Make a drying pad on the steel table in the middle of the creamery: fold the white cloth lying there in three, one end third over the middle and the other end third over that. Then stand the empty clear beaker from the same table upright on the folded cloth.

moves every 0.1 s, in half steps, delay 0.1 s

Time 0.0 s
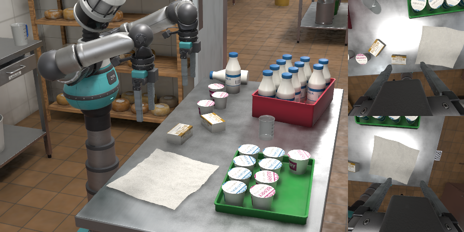C523 R474647588499600500467500406080e409606591 L508647665500600500467500405080e500600730

hold
R508506505 L496506498
R517514512500502498492 L488514495500502498492
R534528522498504496500 L479528492498504496500
R551540534496506496493 L467540486496506496492
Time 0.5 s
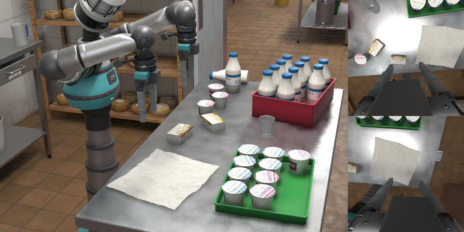C523 R478650591501600500465500406072e412606591 L506650663502600499466500406072e500601730

R564550543497508494500 L460552484496508496500
R573556548497510492493 L452562479497510494493
R575560550497510492500 L446566476497510492500
R575560552497508492493e562496519 L444566476497512494492
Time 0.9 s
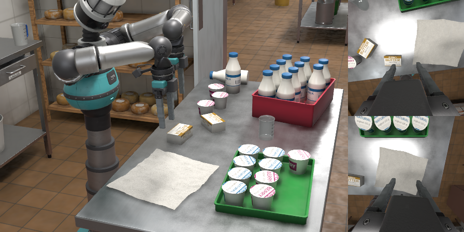C523 R495664603506600496458499409054e423606593 L494665658508600497459500409053e501605727

R577560551497508492500e566498523 L444568476495512493500e497514472
R577560551497510492493e570506526 L444568478495510493491
R575562550499510492500e569514528 L448570478497510494500
R573564548497510492496e569518532 L454574479497512494500
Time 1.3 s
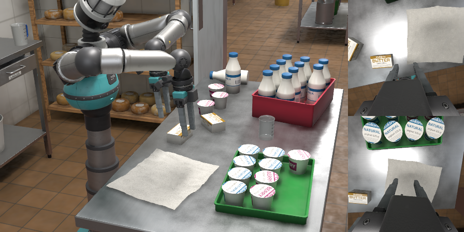C523 R512678614511599493452499412041e439607599 L482681653513599493451500413041e500609719

R568570542497508492500e565522533 L464578484497508494500
R559578530499506494500 L473578489496504496500
R544582517498504496500 L483574494498502500500
R529584507 L490568497
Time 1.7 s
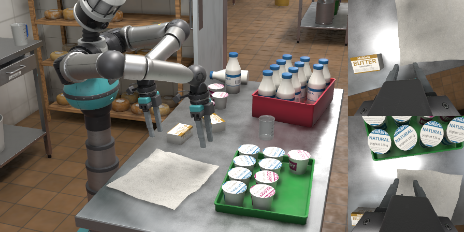C523 R523696620514599491448499414040e452614606 L477698651515599491448500414041e499617712

R518570502 L496554498
R508550497500500498500 L498538500
R504526496 L500520500
R500510498
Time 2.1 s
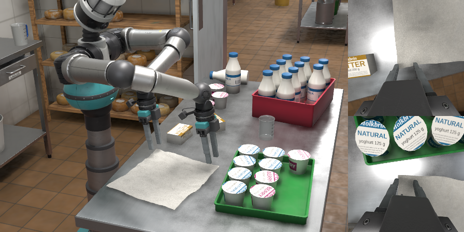C523 R525705620515599491448500414040e456621608 L477705651515599491448500414041e500622710

L500500500
hold
hold
R498504502 L504502500
R492518503 L514512498
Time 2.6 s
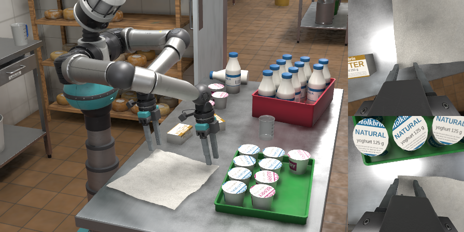C523 R525705620515598491448500414040e456621607 L477705651515599491448500414041e500622711

R486532502 L525520495
R490530501 L519524496
R496520502 L506524499
R500512502 L500520500
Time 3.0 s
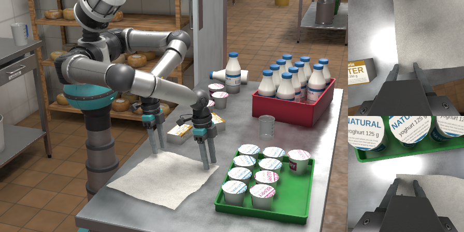C523 R523711620515598491448500414040e455624607 L481710650515599491448500414041e500626711

R500508500 L498516500
R500508500 L500512500
R500508500 L500510500500500500497
R502508500 L500510500500500500496
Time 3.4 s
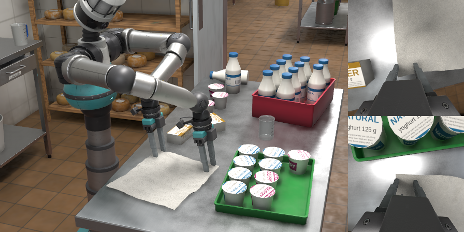C523 R523713620515598491448500414040e456624607 L481712650515598491448500414041e500627710

R500510498 L498508502
R500510498 L500508502500500500503
R500510498500500500490 L500506500500500500494
R500510498500500500490 L500508500500500502490
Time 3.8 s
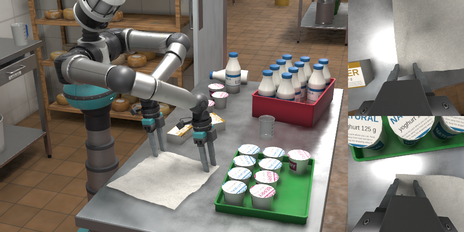C523 R523713620515598491448500414040e456625607 L481712650516598491448500414040e500627710

R498508498 L500508500500500502497
L498506502502500500504
R498508498500500502493 L498506502502500500490
L500506502500500502490
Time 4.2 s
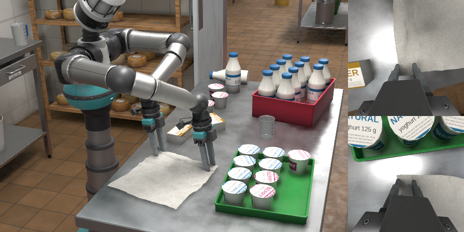C523 R523713620515598491448500414024e456625607 L481712650516598491448500414031e500627710

L500508502
L498508500500500500503
R498510500502500500492 L498506502502500500493
L500508502502500500490
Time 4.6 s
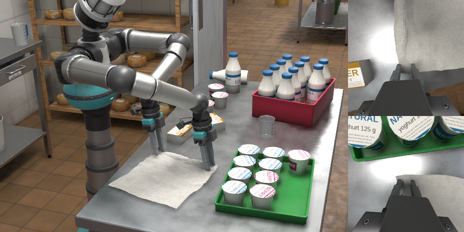C523 R523713620515598491448500414020e456625607 L481712650516598491449500414026e500627710

R498508498
R498508498500500500503 L498506502500500502503
R500510498500500500493 L498506502500502502493
R498508496500500502490 L498508500502502502490
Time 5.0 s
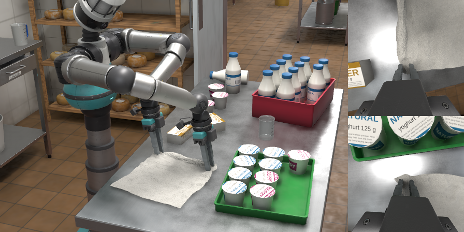C523 R523713620516598491449501414020e456625607 L481712650515598491448500414021e500627710

R498508496500500502490 L498508500502500500490
L498508502500500500490
R500510498500500500503 L498506502
hold
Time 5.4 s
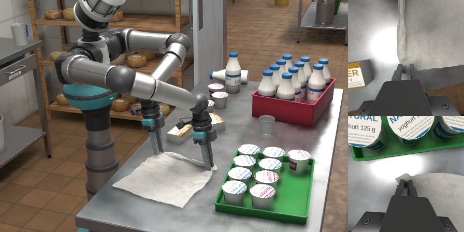C523 R523713620515598491449500414013e456625607 L481712650516598490448500415011e500627710

L498508500
R498508496
R498508496500500500493 L498508500502500502496
R498508496500500500493 L498506500
hold
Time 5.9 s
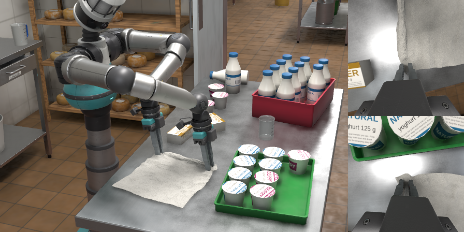C523 R523713620515598492449501414006e455625607 L481712650515598491448500415006e500627710

R500508498498502502504 L496508500500500500503
R500508498498502502495 L496508500500500500495
R498508496500500500500
L498506502
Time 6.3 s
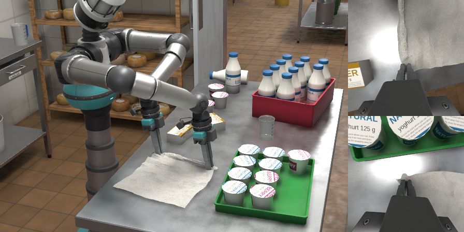C523 R523713620515598491448500415002e456625607 L481712649516598491448500415002e500627710

hold
hold
L498508502
R498510496
hold
L498508502502500502500
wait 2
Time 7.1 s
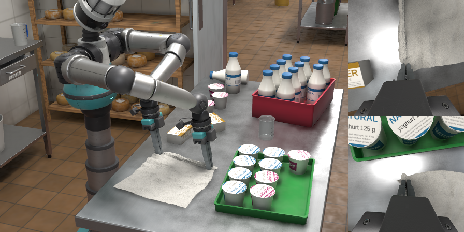C523 R523713620515598491448501414002e455625607 L480712649516598491448500415002e500627710

R502496504 L501496508
R505482513 L504482517
R511466525 L509466527
R512456536 L512456538
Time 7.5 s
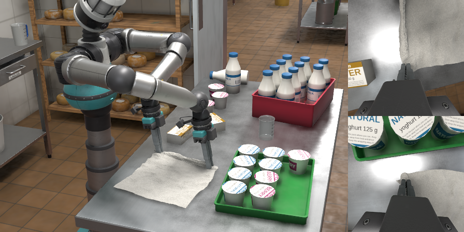C523 R524709623515598491448500414002e456623608 L482708653515598491448500415002e501625714

R514452538 L514454540
R516454540 L515456544
R519460548 L517460550
R522470559 L520470558e510468559
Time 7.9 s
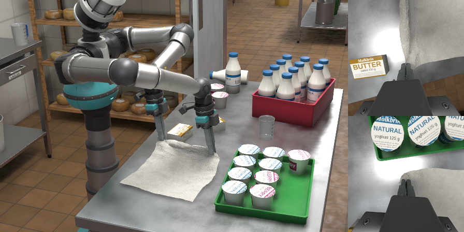C523 R526700631515598491448500414002e460618612 L485699661515598490448500415002e505618725

R523480563 L523482563e509476565
R524490561 L523490563
R519496550 L519494552
R512498536 L512496536
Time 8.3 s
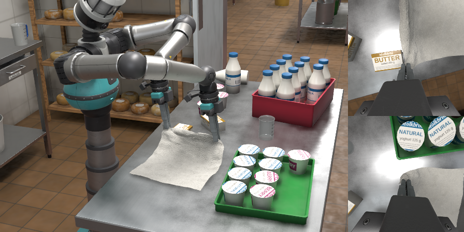C523 R532696646515598491448500414002e466617621 L490695676515598490448499415002e506614739

R506498517 L506498517
hold
hold
hold
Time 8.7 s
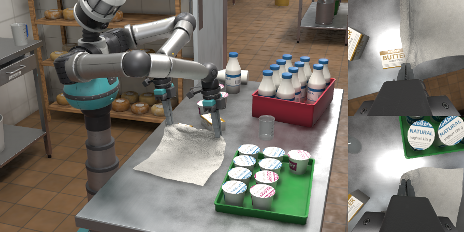C523 R532696648515598491448500414002e467617622 L491694678515598491448500415002e506614742

hold
R496514496509500495500 L496514496507500495500
R491526491517500490500 L493528491515500490500
R485530488524500486500 L489530487524500486500
R485524490526500485500e460516445 L487524489528500485500
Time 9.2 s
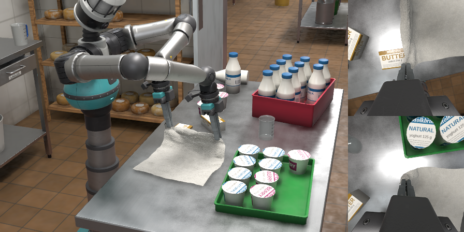C523 R531700646520598499448510415002e462620614 L490698676520598499448509415002e505615730

R485516492528500483500 L487518491530500481500
R485510490530500483500 L487510489528500481500
R485508488519500488500 L485508488517500490500
R487508491504498496500 L487510491504500498500
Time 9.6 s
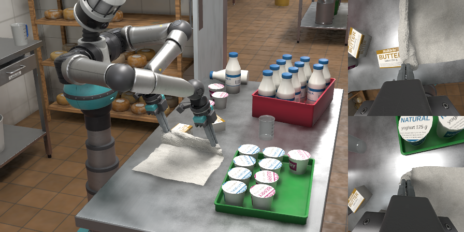C523 R527703644532593520451534420002e452624603 L486702673532593520451534420002e499617712

R489508493487500509500 L489508493487500509500
R487510491474500517500 L487510489474500515500
R483516488470500519500 L483516486470500519500
R480524484470500517500 L478522484470500517500
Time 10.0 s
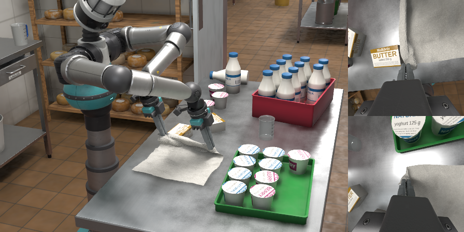C523 R525705642525597508450520416002e456622608 L484704671525596508449520416002e503619719

R480526482474500513500 L476524481474500515500
R481522486481500512510 L479520486483500512510e508518519
R489512491 L489512491491500507500
R494500495498500502518 L494502495496500502520
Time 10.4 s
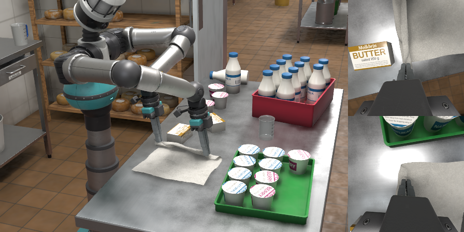C523 R521710639515599492449500414012e460621612 L479709668515598492448501414011e505623723

R496488496 L498488498
R498478498500500500513 L498476498500500500514
R496470496 L499470494
R497470494500500500509 L497470492500500500510
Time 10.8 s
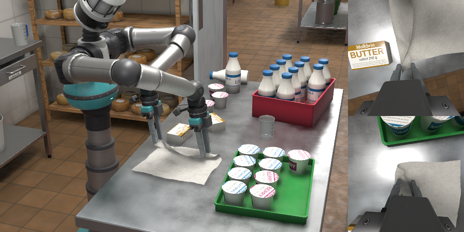C523 R520706638515598491449500414034e458619610 L479704667515598491448500414034e505621724

R497478494 L497478494
R498486496 L498486496
R498494498
hold
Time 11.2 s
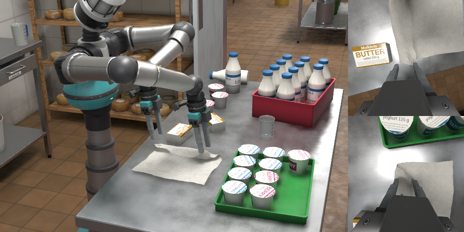C523 R519702637515598491449500414040e457617610 L478701666515598491448500414041e504619724

R500500500
hold
hold
R495504493504500498497 L491504489502500500497
R487510487509500495496 L482510476504500498494
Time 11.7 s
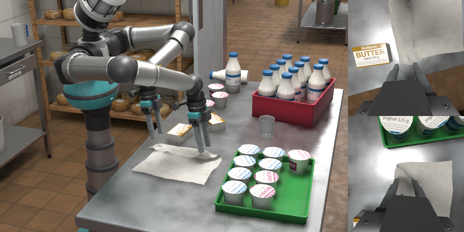C523 R519702637515599493449502414039e456617609 L478701665515598491448500414038e504619722

R486524482509500495500 L477522467504500498500
R489534487507500495500e486512484 L477532467504500498500
R497534494 L486538480
R498528498 L495536493
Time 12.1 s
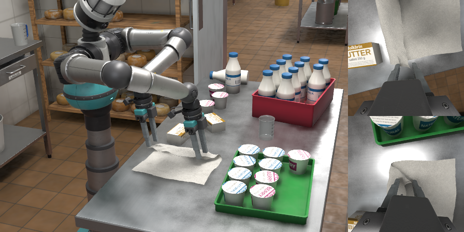C523 R517709634519598497449508415036e453620605 L473708659516598495448504414035e501624712

R500520500 L500526500
R500512502 L500514500
R502506502 L500506502e500496500
R502502504500500500494 L502502504498500500494
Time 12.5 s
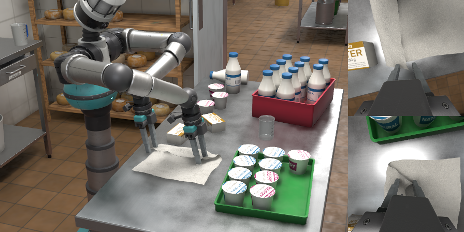C523 R517712634519598497449508414036e453622605 L473712659516598494448504415035e500626712

R504500504 L504500504
R502500504500500502490 L504500504500500500489
R502500504498500502500
R502500504498500500490 L502500502500500500490
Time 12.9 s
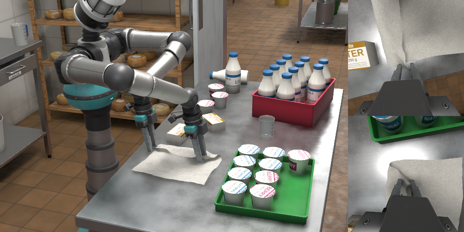C523 R517712635518598496449506414019e455622606 L474712660516598494448503415019e501626712

R502500504498500500490 L502500504500498500490
R504500504498500502496 L502500504498500502496
R504500504 L504500504498500502500
R502500504496500504496 L504500504498500502497
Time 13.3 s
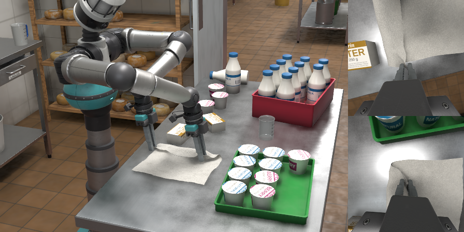C523 R518712636517598495449505414006e456622607 L474712661516598493449502414006e502626714

R502500502494500503500 L502500502
R504500504494500503505 L502500502498500502504
hold
R500500500498500502500 L500500502
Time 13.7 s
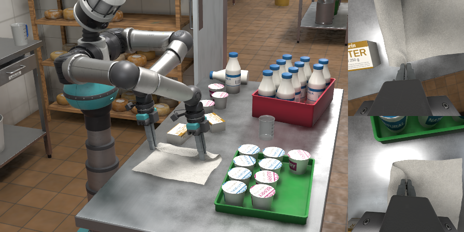C523 R518712637515598491448500414006e458621610 L475712661515599491449500414006e502626716

R498500500500500500497
R500500500500500500500 L500500500500500500495
hold
hold
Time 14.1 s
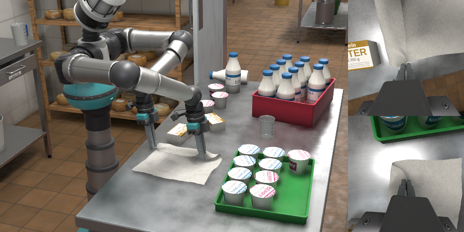C523 R518712636515598491448500414002e458621610 L475712661515599491448500414002e502626716

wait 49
R500496500 L500496500
R500490500 L500490500
R500482500 L500482500
R500476500 L500476500
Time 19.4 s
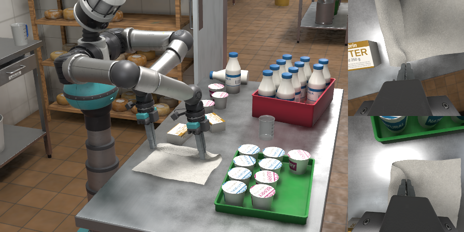C523 R518711636515598491448500414002e458620610 L475710661515599491448500414002e502624716

R500478500 L500480500
L500490500
hold
hold
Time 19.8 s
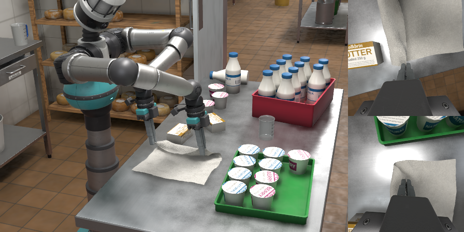C523 R518707636515598491448500414002e457619609 L475707661515599491448500414002e503623717

hold
hold
R504490496504496498500 L502488498502498498500
R509480491509494495500 L505474494506498497500
R512476485513490493500 L503466488511498493500
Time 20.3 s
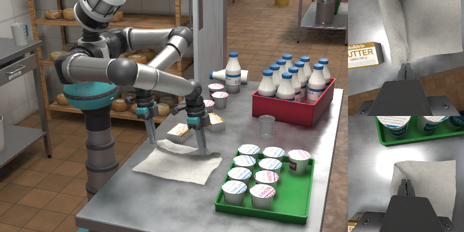C523 R519705635517598494450503413002e455619608 L475704661516599494449503414002e502621716

R511480487515488492500 L503466486515496492500
R509486487519488490500 L503476488521494488500
R507492487521486488500 L500488486525494489500
R508502479511484491500 L495500473513494493500
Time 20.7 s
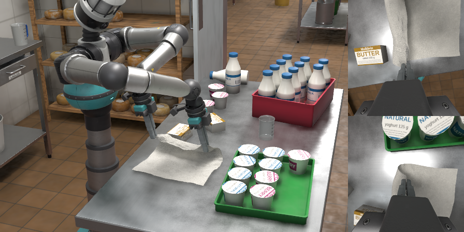C523 R521702633524597510460519410002e448621601 L475698658523597509453519414002e496618705

R511508473498484498500 L494512465496494500500
R513516473488484503500 L496524465485494504500e497514492
R509522475483484504500 L493530469483496506500
R505526474481486506500 L491532473483498506500
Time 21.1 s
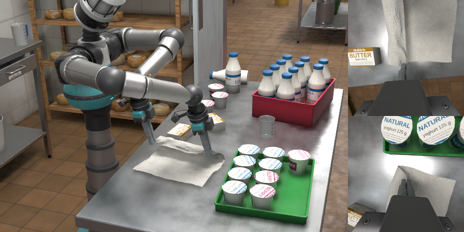C523 R523706626521598505473511404002e450624602 L474704650521598502457511411002e494621702

R505526476481490506500 L492532477483498508500
R506524483485494504500 L494528483487498509500
R505518487489496505510 L493522487489498507510
R501508490494498503500 L495512491
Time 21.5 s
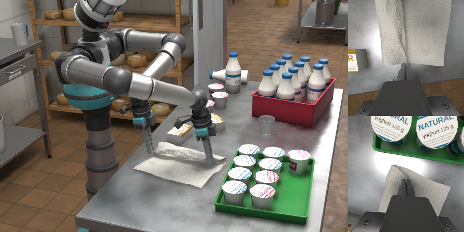C523 R524710622517598497477501403006e454625605 L473709646516598494458501409009e496626703

R498502498496500500516 L498500496498500500514
R498492496498500500500 L498490496
R497480494500500500513 L498480496500500500513
R497472492 L499474494
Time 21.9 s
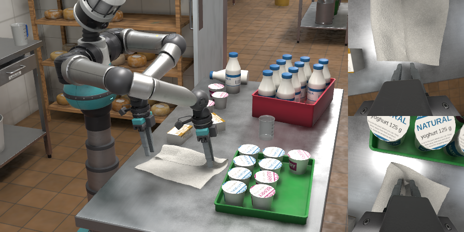C523 R524707621517598496477500403034e454624605 L472706645516598493458500409034e495625703

R495470491500500500509 L497470492500500500509
R495476493 L495474491
R497482494e494486497 L497482492
Re496490500 L498492496
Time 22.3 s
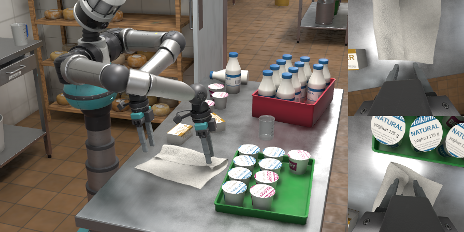C523 R523703620517598496477500403040e452621604 L472701643516598493458500409041e495623703

hold
hold
hold
R495500487500506500500 L500500486496510496500
R489500471500514500500 L499502472493522493500
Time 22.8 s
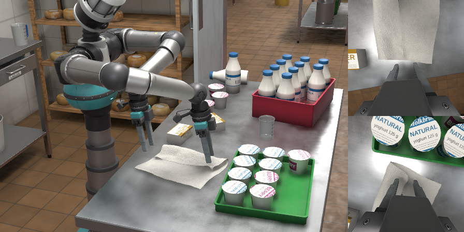C523 R523703619517598495475500403040e451621604 L472701642517598491455500411041e494622702

R481502452502522500500 L496502463493530491500e488494485
R476504439502528500500 L496502461493532489500
R475506433500532500500 L496504461491534489500
R473508431500530500500 L496506461491532491500
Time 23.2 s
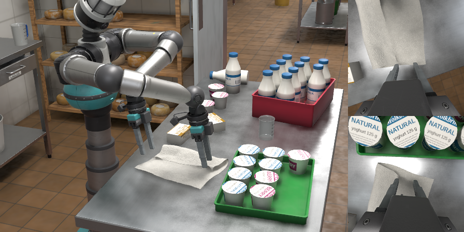C523 R518703608516598493459501409040e446621599 L471702635521596483437499422041e492622699

R477514437500520500500 L496510461493526491500
R478518443 L496512459495518493500
R485516456500502500500 L496514463496510498500
R489512471 L497516472
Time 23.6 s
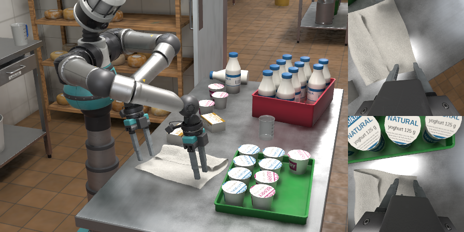C523 R513707594515599492448501414040e441624596 L470705625522594474424500435041e489625695

R493506487 L498510484e493516491
R498502496e504494502 Le500510498
hold
hold
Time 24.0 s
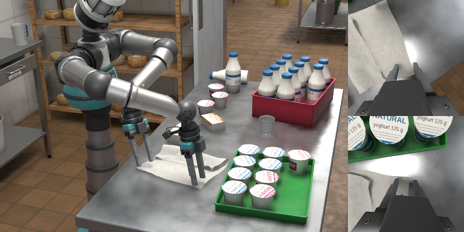C523 R512708592515599492448501414040e440624596 L470706623522594474424500435041e488627694

hold
R500502502 L502504500
R503518508 L506518505
R505536513498500502500 L507534507500498498500
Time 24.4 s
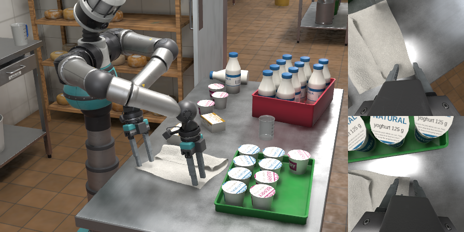C523 R513710593515599491448500414040e441624596 L471709624522594474424500435041e488628694

R503534508 L506532505
R502520504 L502520500
R498516502 L500514500
R498514500502500500490 L500512500500502500490
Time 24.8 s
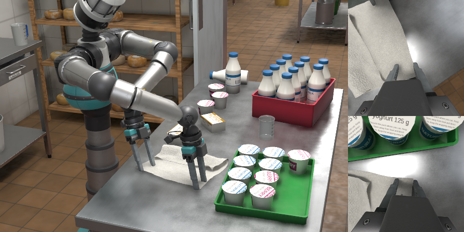C523 R513713594515598490448500414040e443626597 L471711624524594474425500434041e488630693

R498512500502500502490 L500510500502502502490
L502508500502500502490
R498510500500500502503
hold
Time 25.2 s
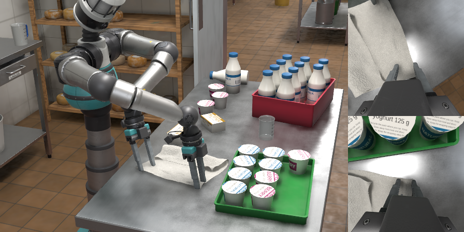C523 R513713594515598491448500414033e443626597 L471711624523594474425500434031e488630694

hold
R498508500500500500490 L500506502500500500493
R498508500500500500490
hold
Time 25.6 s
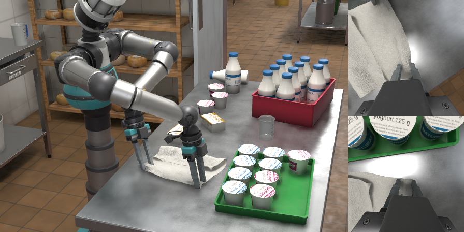C523 R513713594515598491448500414023e443626597 L471711624524593473425500434024e488630694

R498508498500500502503 L498508502502500502500
R498510500500500502494 L500508502502500502493
R498510500500500500490
R498508498500500500497
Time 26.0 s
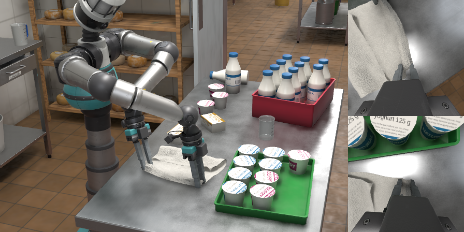C523 R514713595515598491448500414016e443626597 L471711624523594473425500434017e488630694

R496510496500502502504 L498508500502500500503
R498510498500500502491 L498508502502500500493
R498508500500500502490 L500508502502500502490
hold
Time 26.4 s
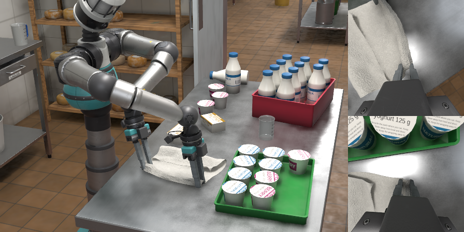C523 R513713595515598491448500414010e443626597 L471711624523594474424500434011e488630694

R498510498500500500503 L500508502502500500503
R498510498500500500496 L500508502500500500496
R498510498500500502493
R498508498
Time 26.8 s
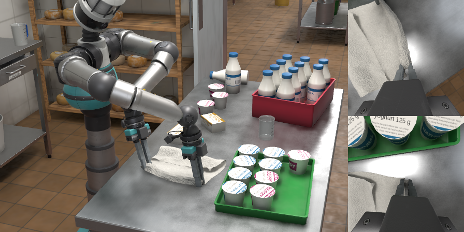C523 R514713595515598491448500414004e443626597 L471711624523593473424500434006e488630694

R498510498500500500505 L500508502
R498510498500500500495
hold
R498508498 L502508502502500500490
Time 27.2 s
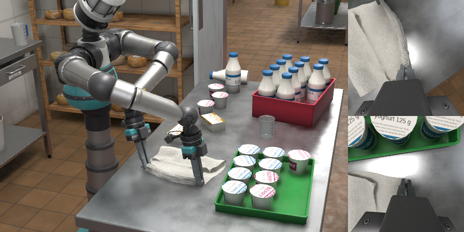C523 R514713595515598491448500414002e443626597 L471711624523593473424500434006e488630694

hold
L500508502
hold
R498510498
L500508502502500502500
hold
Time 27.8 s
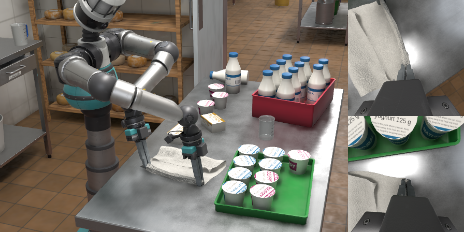C523 R513713595515598491448500414002e443626597 L472711624523593473424500434003e488630694

hold
R500490502493500505500 L501490506497500506500
R501472506487500511500 L505472509491500511500
R510458517480500514500 L511458513482500516500
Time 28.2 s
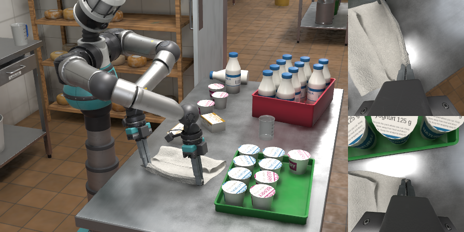C523 R514710595511598486448494415002e445624599 L472708625520593470425495435003e492629698

R514458524476500518500 L516456520478500518500
R519466530472500519500e559490549 L523466527474500519500
R522478537472500519500e564502557 L527478533474500521500
R526490543478502516500 L526488539480500516500
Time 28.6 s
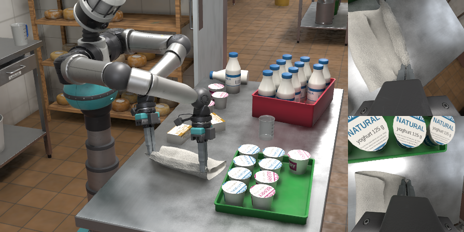C523 R517703602498594467451470418002e457621609 L477701631507588453427472438003e503629716

R529496545 L528496543489500507500
R528508543509500495500 L528508543507500495500e507484527
R528514539522498482500 L528516539524500484500
R524522535528500479500 L524522535530500479500
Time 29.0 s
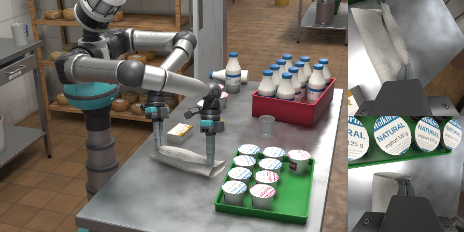C523 R524704612500595470450474417002e462623614 L483702640509589456426476437003e505627724

R523526533530500479500 L523526533530500479500
R521526526526500483500 L519526528526500483500
R514520518520500486510 L514522520520500486510
R507512511513500491500 L509514513511500491500
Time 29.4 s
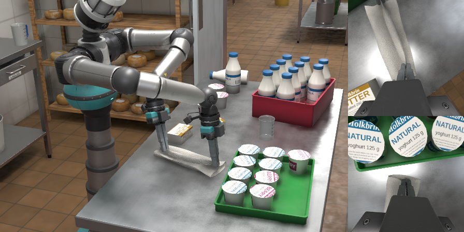C523 R528709617513599489448497415006e458627609 L487707646521594474424498434005e503624717

R503500506504500496516 L504500504504500496517
R502488504 L502488502
R504478504500498500513 L502478502500500500513
R504472504 L504472504
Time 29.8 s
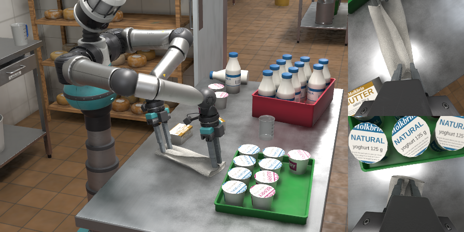C523 R529706619514599491448500414034e458626609 L488704647522594475424501434034e502623717

R504470504500500500509 L505470507500500500509
R504476504 L505478507
R504486504 L504486504
L502492502
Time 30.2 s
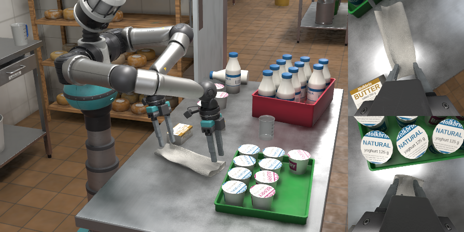C523 R530702620514599491448500414040e458624609 L489700648522594475424501435040e503620719

hold
R500500500
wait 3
R496490498 L506488503500500500503
R493480493500500500505 L515472506498500500506e502480516
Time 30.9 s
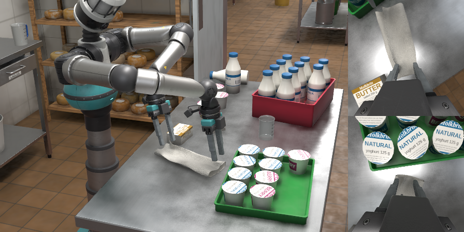C523 R530701620514599491448500414040e458624609 L489699649522594475424501435041e503619720

R489470489 L533456512496498498500e505468533
R482462482500500500506 L550448517496498498505
R471456471 L569454528496498498500
R462456462500500502506 L587468533496498496505
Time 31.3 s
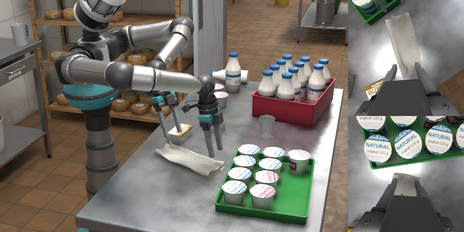C523 R525693615515598491448500414049e452619605 L500689653524593473425500433051e505613730

R455464453 L597484537496498496500
R449476448500500500505 L600496539496498496505
R444486444e440490463 L600500539496498496500e504508555
R442492441500500500505e439494467 L598498539494496495505e501506548
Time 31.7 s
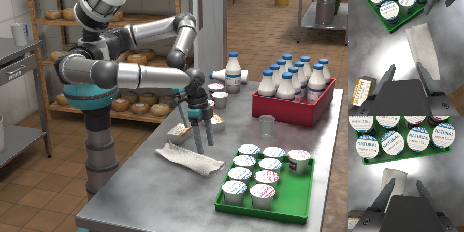C523 R514687604515599491448500415060e440616597 L521686662527592471426500432061e507614744

R444494442 L600498539494496495500
R442494441500500502505 L600500539496498496504
R444492442 L599498537496498496500
R444494442500500500505 L599498537496498496505
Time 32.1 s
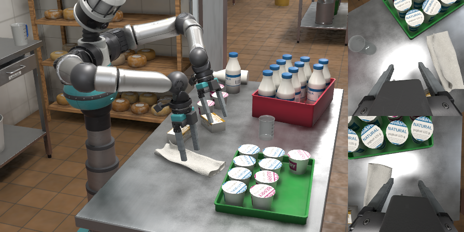C523 R503685593514599491448500414070e426617591 L541686669530590468428500431070e507618752

R444494444 L600500539496498496500
R445494446500500502503 L598500539494498495504
R455494453 L593498536494498495500e502516500
R464496462 L581498533496498496500
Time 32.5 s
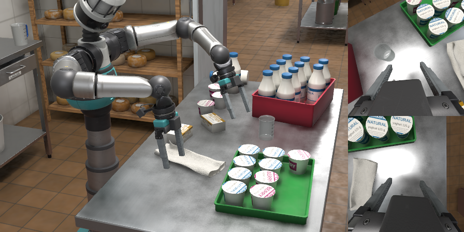C523 R490684579514599491448500414078e414620588 L565686679533588465429499430079e507623754

R473498471 L560498523498498496500
R482498480 L539500514
R491498491 L519500508
hold
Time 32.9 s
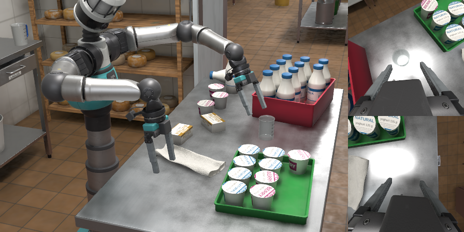C523 R486683575514599491448500414078e410621587 L574686683534587465429499429079e508625752

hold
R500500500
hold
hold
L510510499
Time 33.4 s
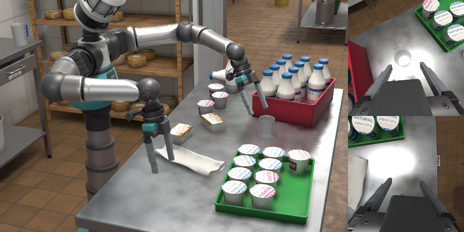C523 R486683575514599491448499414078e410621587 L575686683535587465429500429079e508625752

L521522496498500498500
L525538491
L528548487
L524554480
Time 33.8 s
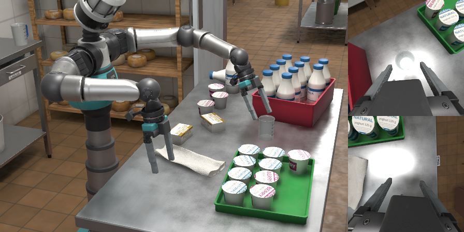C523 R486683575514599491448499414078e410621587 L580693681535586464429500429079e508631746

L520552478
L518542482
L516532486
L511526489
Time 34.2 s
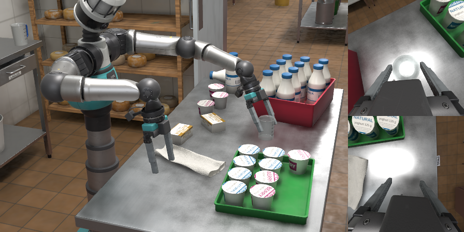C523 R486683575514599491448499414078e410621587 L584703677535586464429500429079e507639735

L509520491
L506510497
hold
L500500500
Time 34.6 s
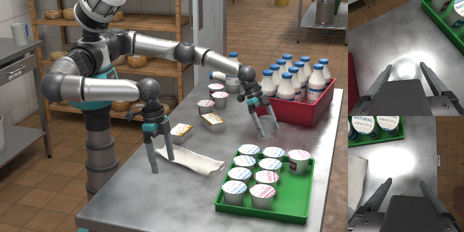C523 R486683575514599491448499414078e410621587 L585706676535586464429500429079e506641731

L500500500500500498497
hold
L500500500500500500497
hold
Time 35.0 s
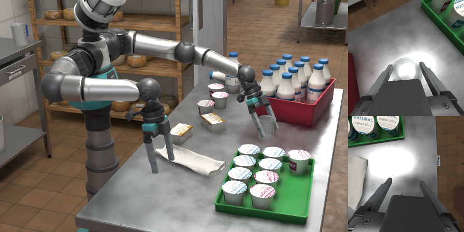C523 R486683575514599491448499414078e410621587 L585706676536586464429500429073e507641732

L500500500500500500497
hold
L500500500500500500497
hold
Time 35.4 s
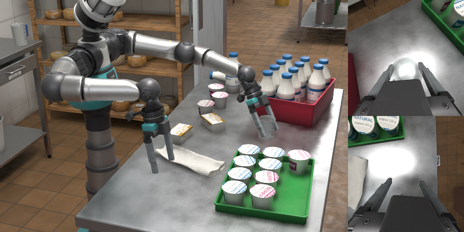C523 R486683575514599491448499414078e410621587 L585706676536586464429500429067e507641732

L500500500500500500497
hold
L500500500500500500497
hold
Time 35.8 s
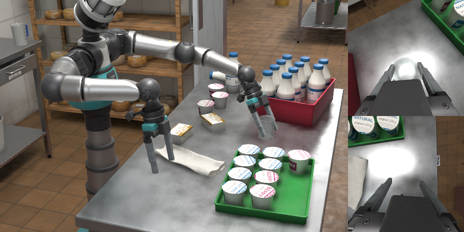C523 R486683575514599491448499414078e410621587 L585706676536586464429500429061e507641732

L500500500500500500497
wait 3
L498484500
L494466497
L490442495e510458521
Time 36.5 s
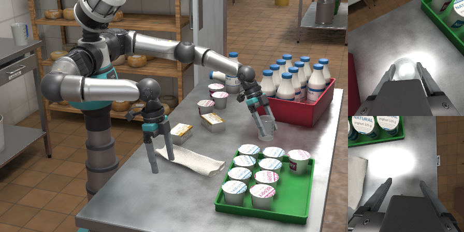C523 R486683575514599491448499414078e410621587 L585703676536586464429500429060e507639734

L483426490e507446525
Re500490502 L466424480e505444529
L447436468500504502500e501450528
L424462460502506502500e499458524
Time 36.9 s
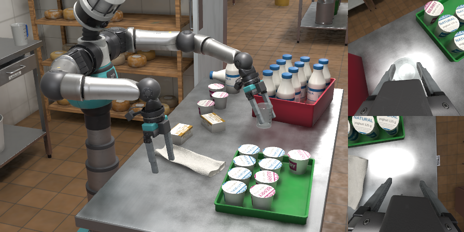C523 R485684575514599491448499415078e410620588 L577687671535586464429500430059e508628740

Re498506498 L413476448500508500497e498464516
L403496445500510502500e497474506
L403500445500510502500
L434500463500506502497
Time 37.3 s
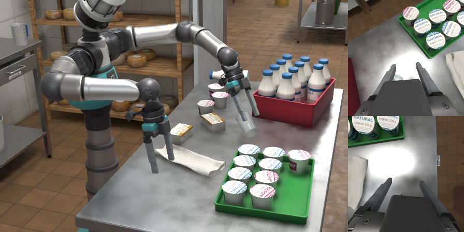C523 R486683575514599491448499414078e410621587 L559684661533586462425500434056e508621742

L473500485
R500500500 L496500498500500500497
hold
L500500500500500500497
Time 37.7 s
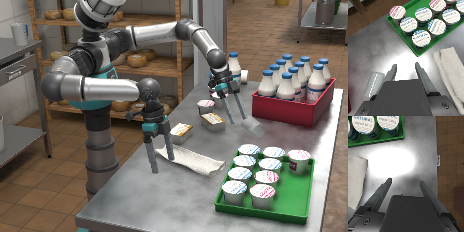C523 R486683575514599491448499414078e410621587 L553684658533586462424500435050e508620741

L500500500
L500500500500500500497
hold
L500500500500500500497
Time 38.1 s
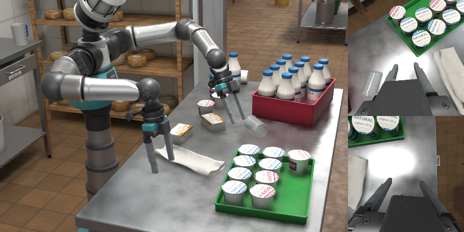C523 R486683575514599491448499414078e410621587 L553684658533586462424500435044e508620741

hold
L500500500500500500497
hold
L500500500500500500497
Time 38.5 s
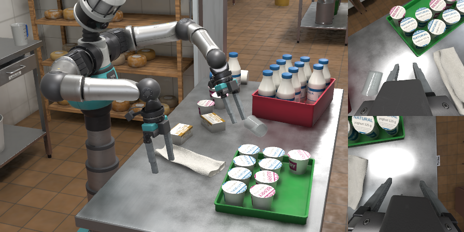C523 R486683575514599491448499414078e410621587 L553684658533586462424500435038e508620741

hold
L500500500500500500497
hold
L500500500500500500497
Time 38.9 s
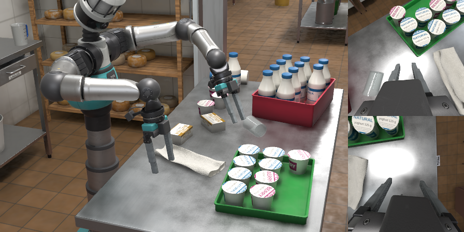C523 R486683575514599491448499414078e410621587 L553684658533586462424500435032e508620741

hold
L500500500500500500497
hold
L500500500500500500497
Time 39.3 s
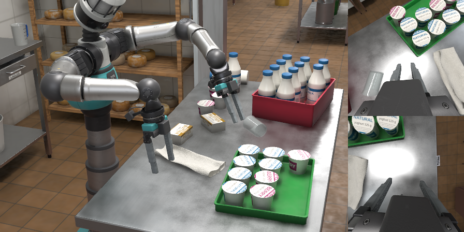C523 R486683575514599491448499414078e410621587 L553684658533586462424500435026e508620741

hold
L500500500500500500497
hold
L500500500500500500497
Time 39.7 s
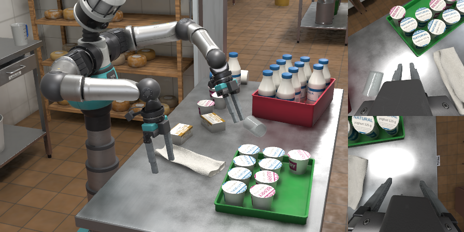C523 R486683575514599491448499414078e410621587 L553684658533586462424500435020e508620741

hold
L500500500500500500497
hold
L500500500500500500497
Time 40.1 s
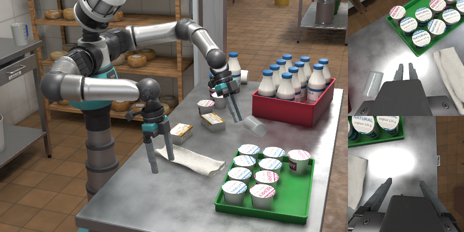C523 R486683575514599491448499414078e410621587 L553684658533586462424500435014e508620741

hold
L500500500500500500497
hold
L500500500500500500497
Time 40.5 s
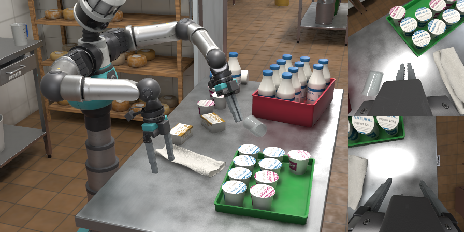C523 R486683575514599491448499414078e410621587 L553684658533586462424500435005e508620741

L500500500500500500504
L505500507498502500500
L510502519496504498527
L518504536494508495500
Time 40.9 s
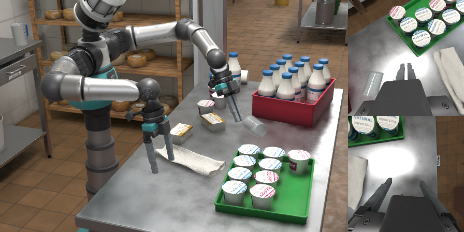C523 R486683575514599491448499414078e410621587 L554684660533586460423500436017e508621744

L527506549492512495537
L536508560490516495500
L537508568488518495540
L538508573489518493534
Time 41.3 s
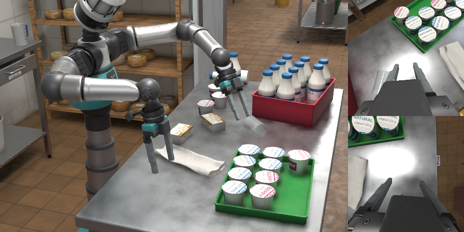C523 R486683575514599491448500414078e410621587 L560686671532582452417499444049e507626758

L539510571489518493527
L538514562489516493500e489530543
L534520554491514493500
L526518541492512495500
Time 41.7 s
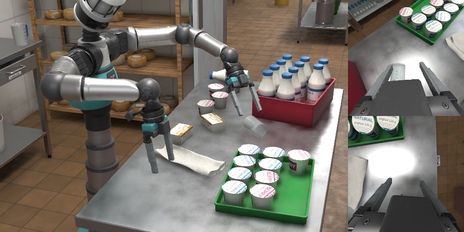C523 R486683575514599491448500414078e410621587 L569688685529576442411499455080e504633768

L517516528494510497500
L510508515
hold
L500500500500500498500
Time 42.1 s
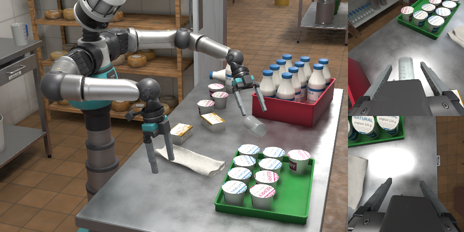C523 R486683575514599491448499414078e410621587 L572691691527573437408500460080e504637769

hold
hold
hold
L502514496
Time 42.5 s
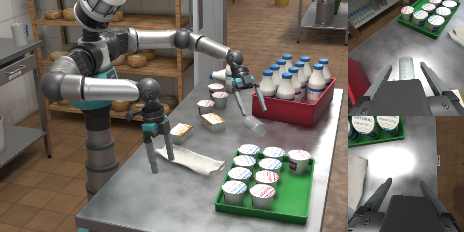C523 R486683575514599491448499414078e410621587 L572691691527573437408500460080e504637770

L505532492
L507548489
L509556487
L507550489500500502500
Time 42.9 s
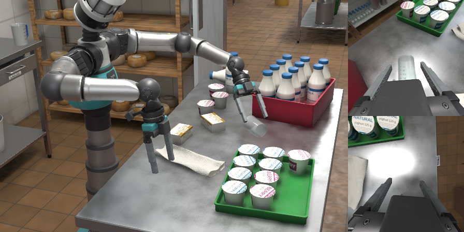C523 R486683575514599491448499414078e410621587 L573701689527573438408500460080e504642765

L505540490
L503530492
L503522494
L500512498
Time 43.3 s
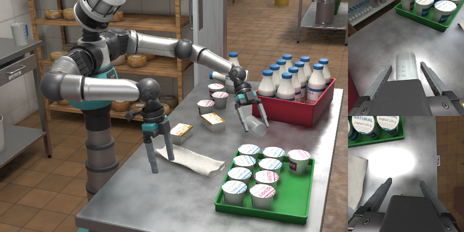C523 R486683575514599491448499414078e410621587 L574708687527573437408499460080e505647761

L500504500
hold
L500500500500500500497
hold
L500500500500500500497
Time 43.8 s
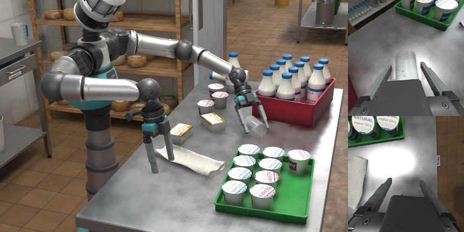C523 R486683575514599491448499414078e410621587 L574708687527573437408499460077e504647761

hold
L500500500500500500497
hold
L500500500500500500497
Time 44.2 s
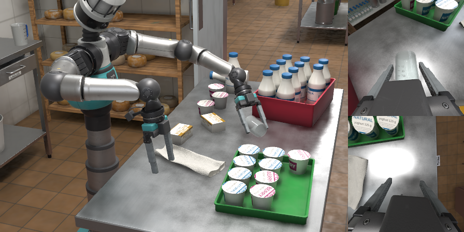C523 R486683575514599491448499414078e410621587 L574708687527573437408500460072e504647761

hold
L500500500500500500497
hold
L500500500500500500497
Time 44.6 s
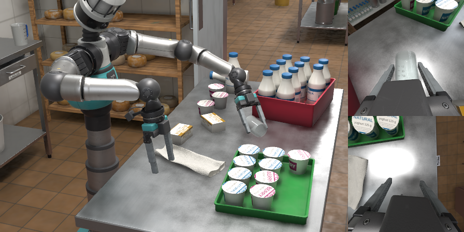C523 R486683575514599491448499414078e410621587 L574708687527573437408500460066e504647761

hold
L500500500500500500497
hold
L500500500500500500497
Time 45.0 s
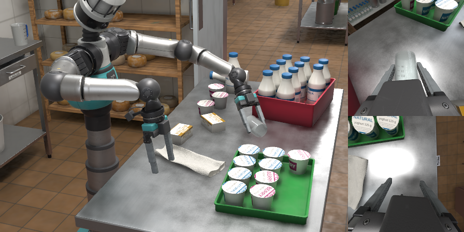C523 R486683575514599491448499414078e410621587 L574708687527573437408500460060e504647761

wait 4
L500498500500500498500
L500484500
L500468498502498500500e506474505
L494456495503492508500e508458503
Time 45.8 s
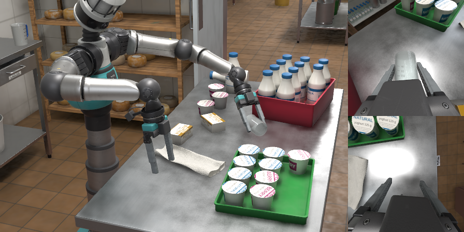C523 R486683575514599491448499414078e410621587 L574704686527574439409500459060e505645762

L489452493504484519500
L485452492505480525500
L481454490505478527500
L479460488507478527500
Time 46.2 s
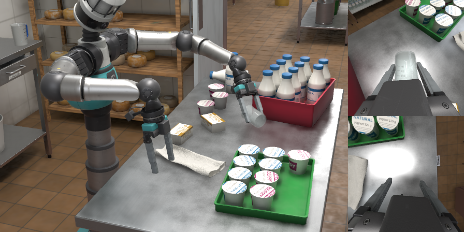C523 R486683575514599491448499414078e410621587 L570693685522581445418485445060e506635761

L476466483507478527500
L472472481507476527500
L468478476507476529500
L463484474505476529500
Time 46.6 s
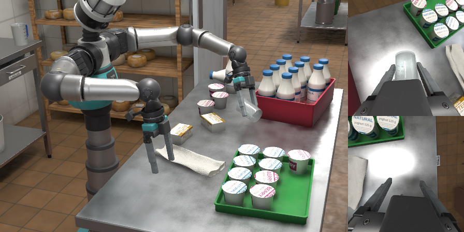C523 R486683575514599491448499414078e410621587 L564688680513587453434472430060e508629755

L459490471505476527500
L457496469507476527500e501482468
L455502467507476527500e502484464
L455502467505478527500e502488466
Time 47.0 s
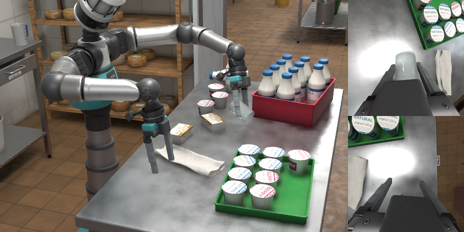C523 R486683575514599491448499414078e410621587 L554688673503591459454465418060e508625748

L455500467505478529500e500494466
L455500467505476529500
L453502467507476527500
L455502467507476527500
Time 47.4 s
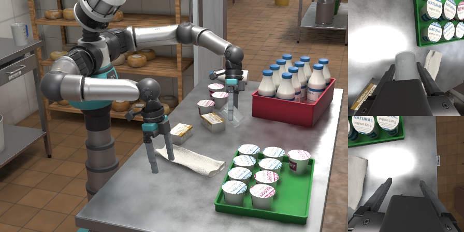C523 R486683575514599491448499414078e410621587 L545688666492592462475461411060e508624741

L455500467505478527500
L453500465505478527500
L453500465507476527500
L455500465507476527500
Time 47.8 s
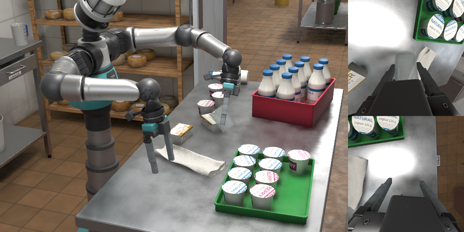C523 R486683575514599491448499414078e410621587 L534688658478591464503464407060e507625733

L455498467505476529500
L455498467505476529500
L455500465505478527500
L453500465507478527500e493504471
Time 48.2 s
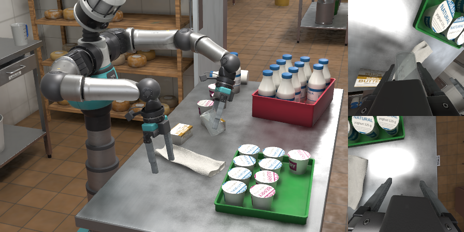C523 R486683575514599491448499414078e410621587 L525688651467587463524470408060e506628727

L453498465507476527500
L457496465505476527500
L455498465505476527500
L454500463505476527500
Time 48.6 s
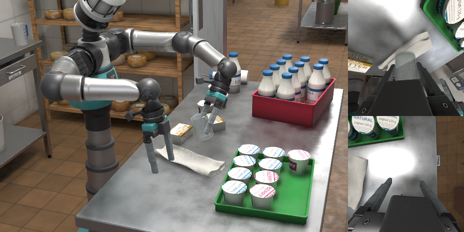C523 R486683575514599491448499414078e410621587 L514687642455580459548483414060e505629723

L452502461505478527500
L457506465505478527500
L463510470505478527500
L469524474504484519500
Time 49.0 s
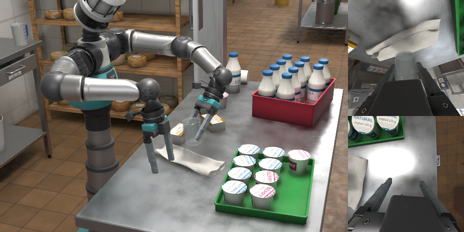C523 R486683575514599491448499414078e410621587 L506689635448572455562496422060e504634719

L476538479503492510500
L483548486
L491552491
L496542496
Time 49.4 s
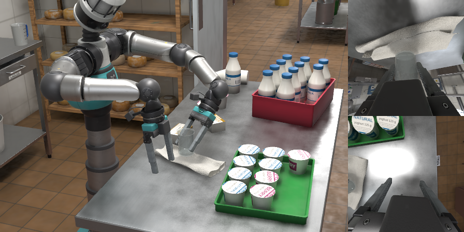C523 R486683575514599491448499414078e410621587 L502699632446571454565501424060e502641716

L496528498
L498518500
L500516502
hold
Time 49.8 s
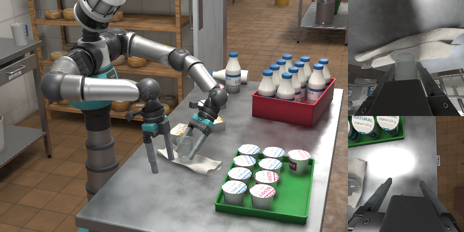C523 R486683575514599491448499414078e410621587 L502704632446571454565500424060e501644715

L500502500
hold
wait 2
L500500500500498500521
hold
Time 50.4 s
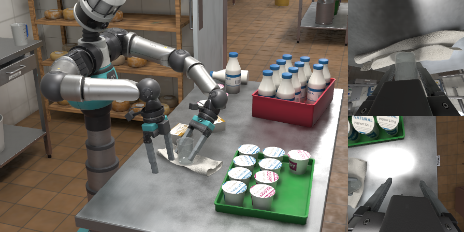C523 R486683575514599491448499414078e410621587 L501705631446571454565500424060e501644715

hold
hold
hold
hold
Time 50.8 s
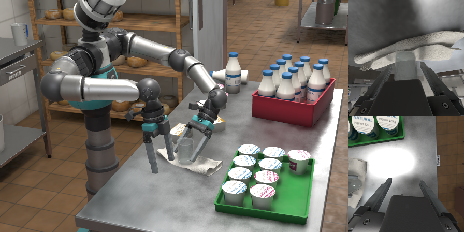C523 R486683575514599491448499414078e410621587 L501705631446571454566500425080e501644715

L506494503
L513484509
L524470521
L533456530
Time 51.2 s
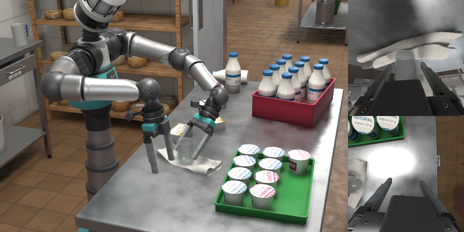C523 R486683575514599491448499414078e410621587 L504701634447571454566500425080e502642717

L539444532
L537438532
L533432530
L529422525
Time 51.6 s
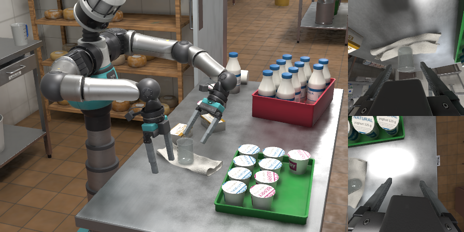C523 R486683575514599491448499414078e410621587 L513685642447571453566500425080e505636722

L524426519
L517442512
L509464507
L504484504
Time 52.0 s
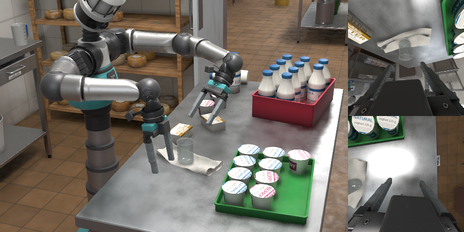C523 R486683575514599491448499414078e410621587 L516674644446571454566500425080e505630723

hold
hold
hold
hold
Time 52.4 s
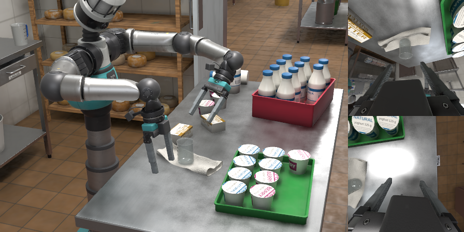C523 R486683575514599491448499414078e410621587 L516674644446571454566500425080e505629724

hold
hold
hold
hold
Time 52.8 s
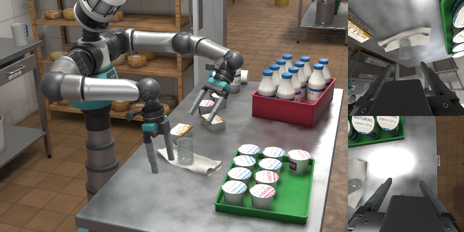C523 R486683575514599491448499414078e410621587 L516674644446570454566500425080e505629724

hold
hold
hold
hold
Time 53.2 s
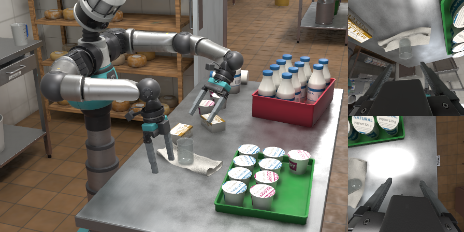C523 R486683575514599491448499414078e410621587 L516674644446570454566500425080e505629724

done
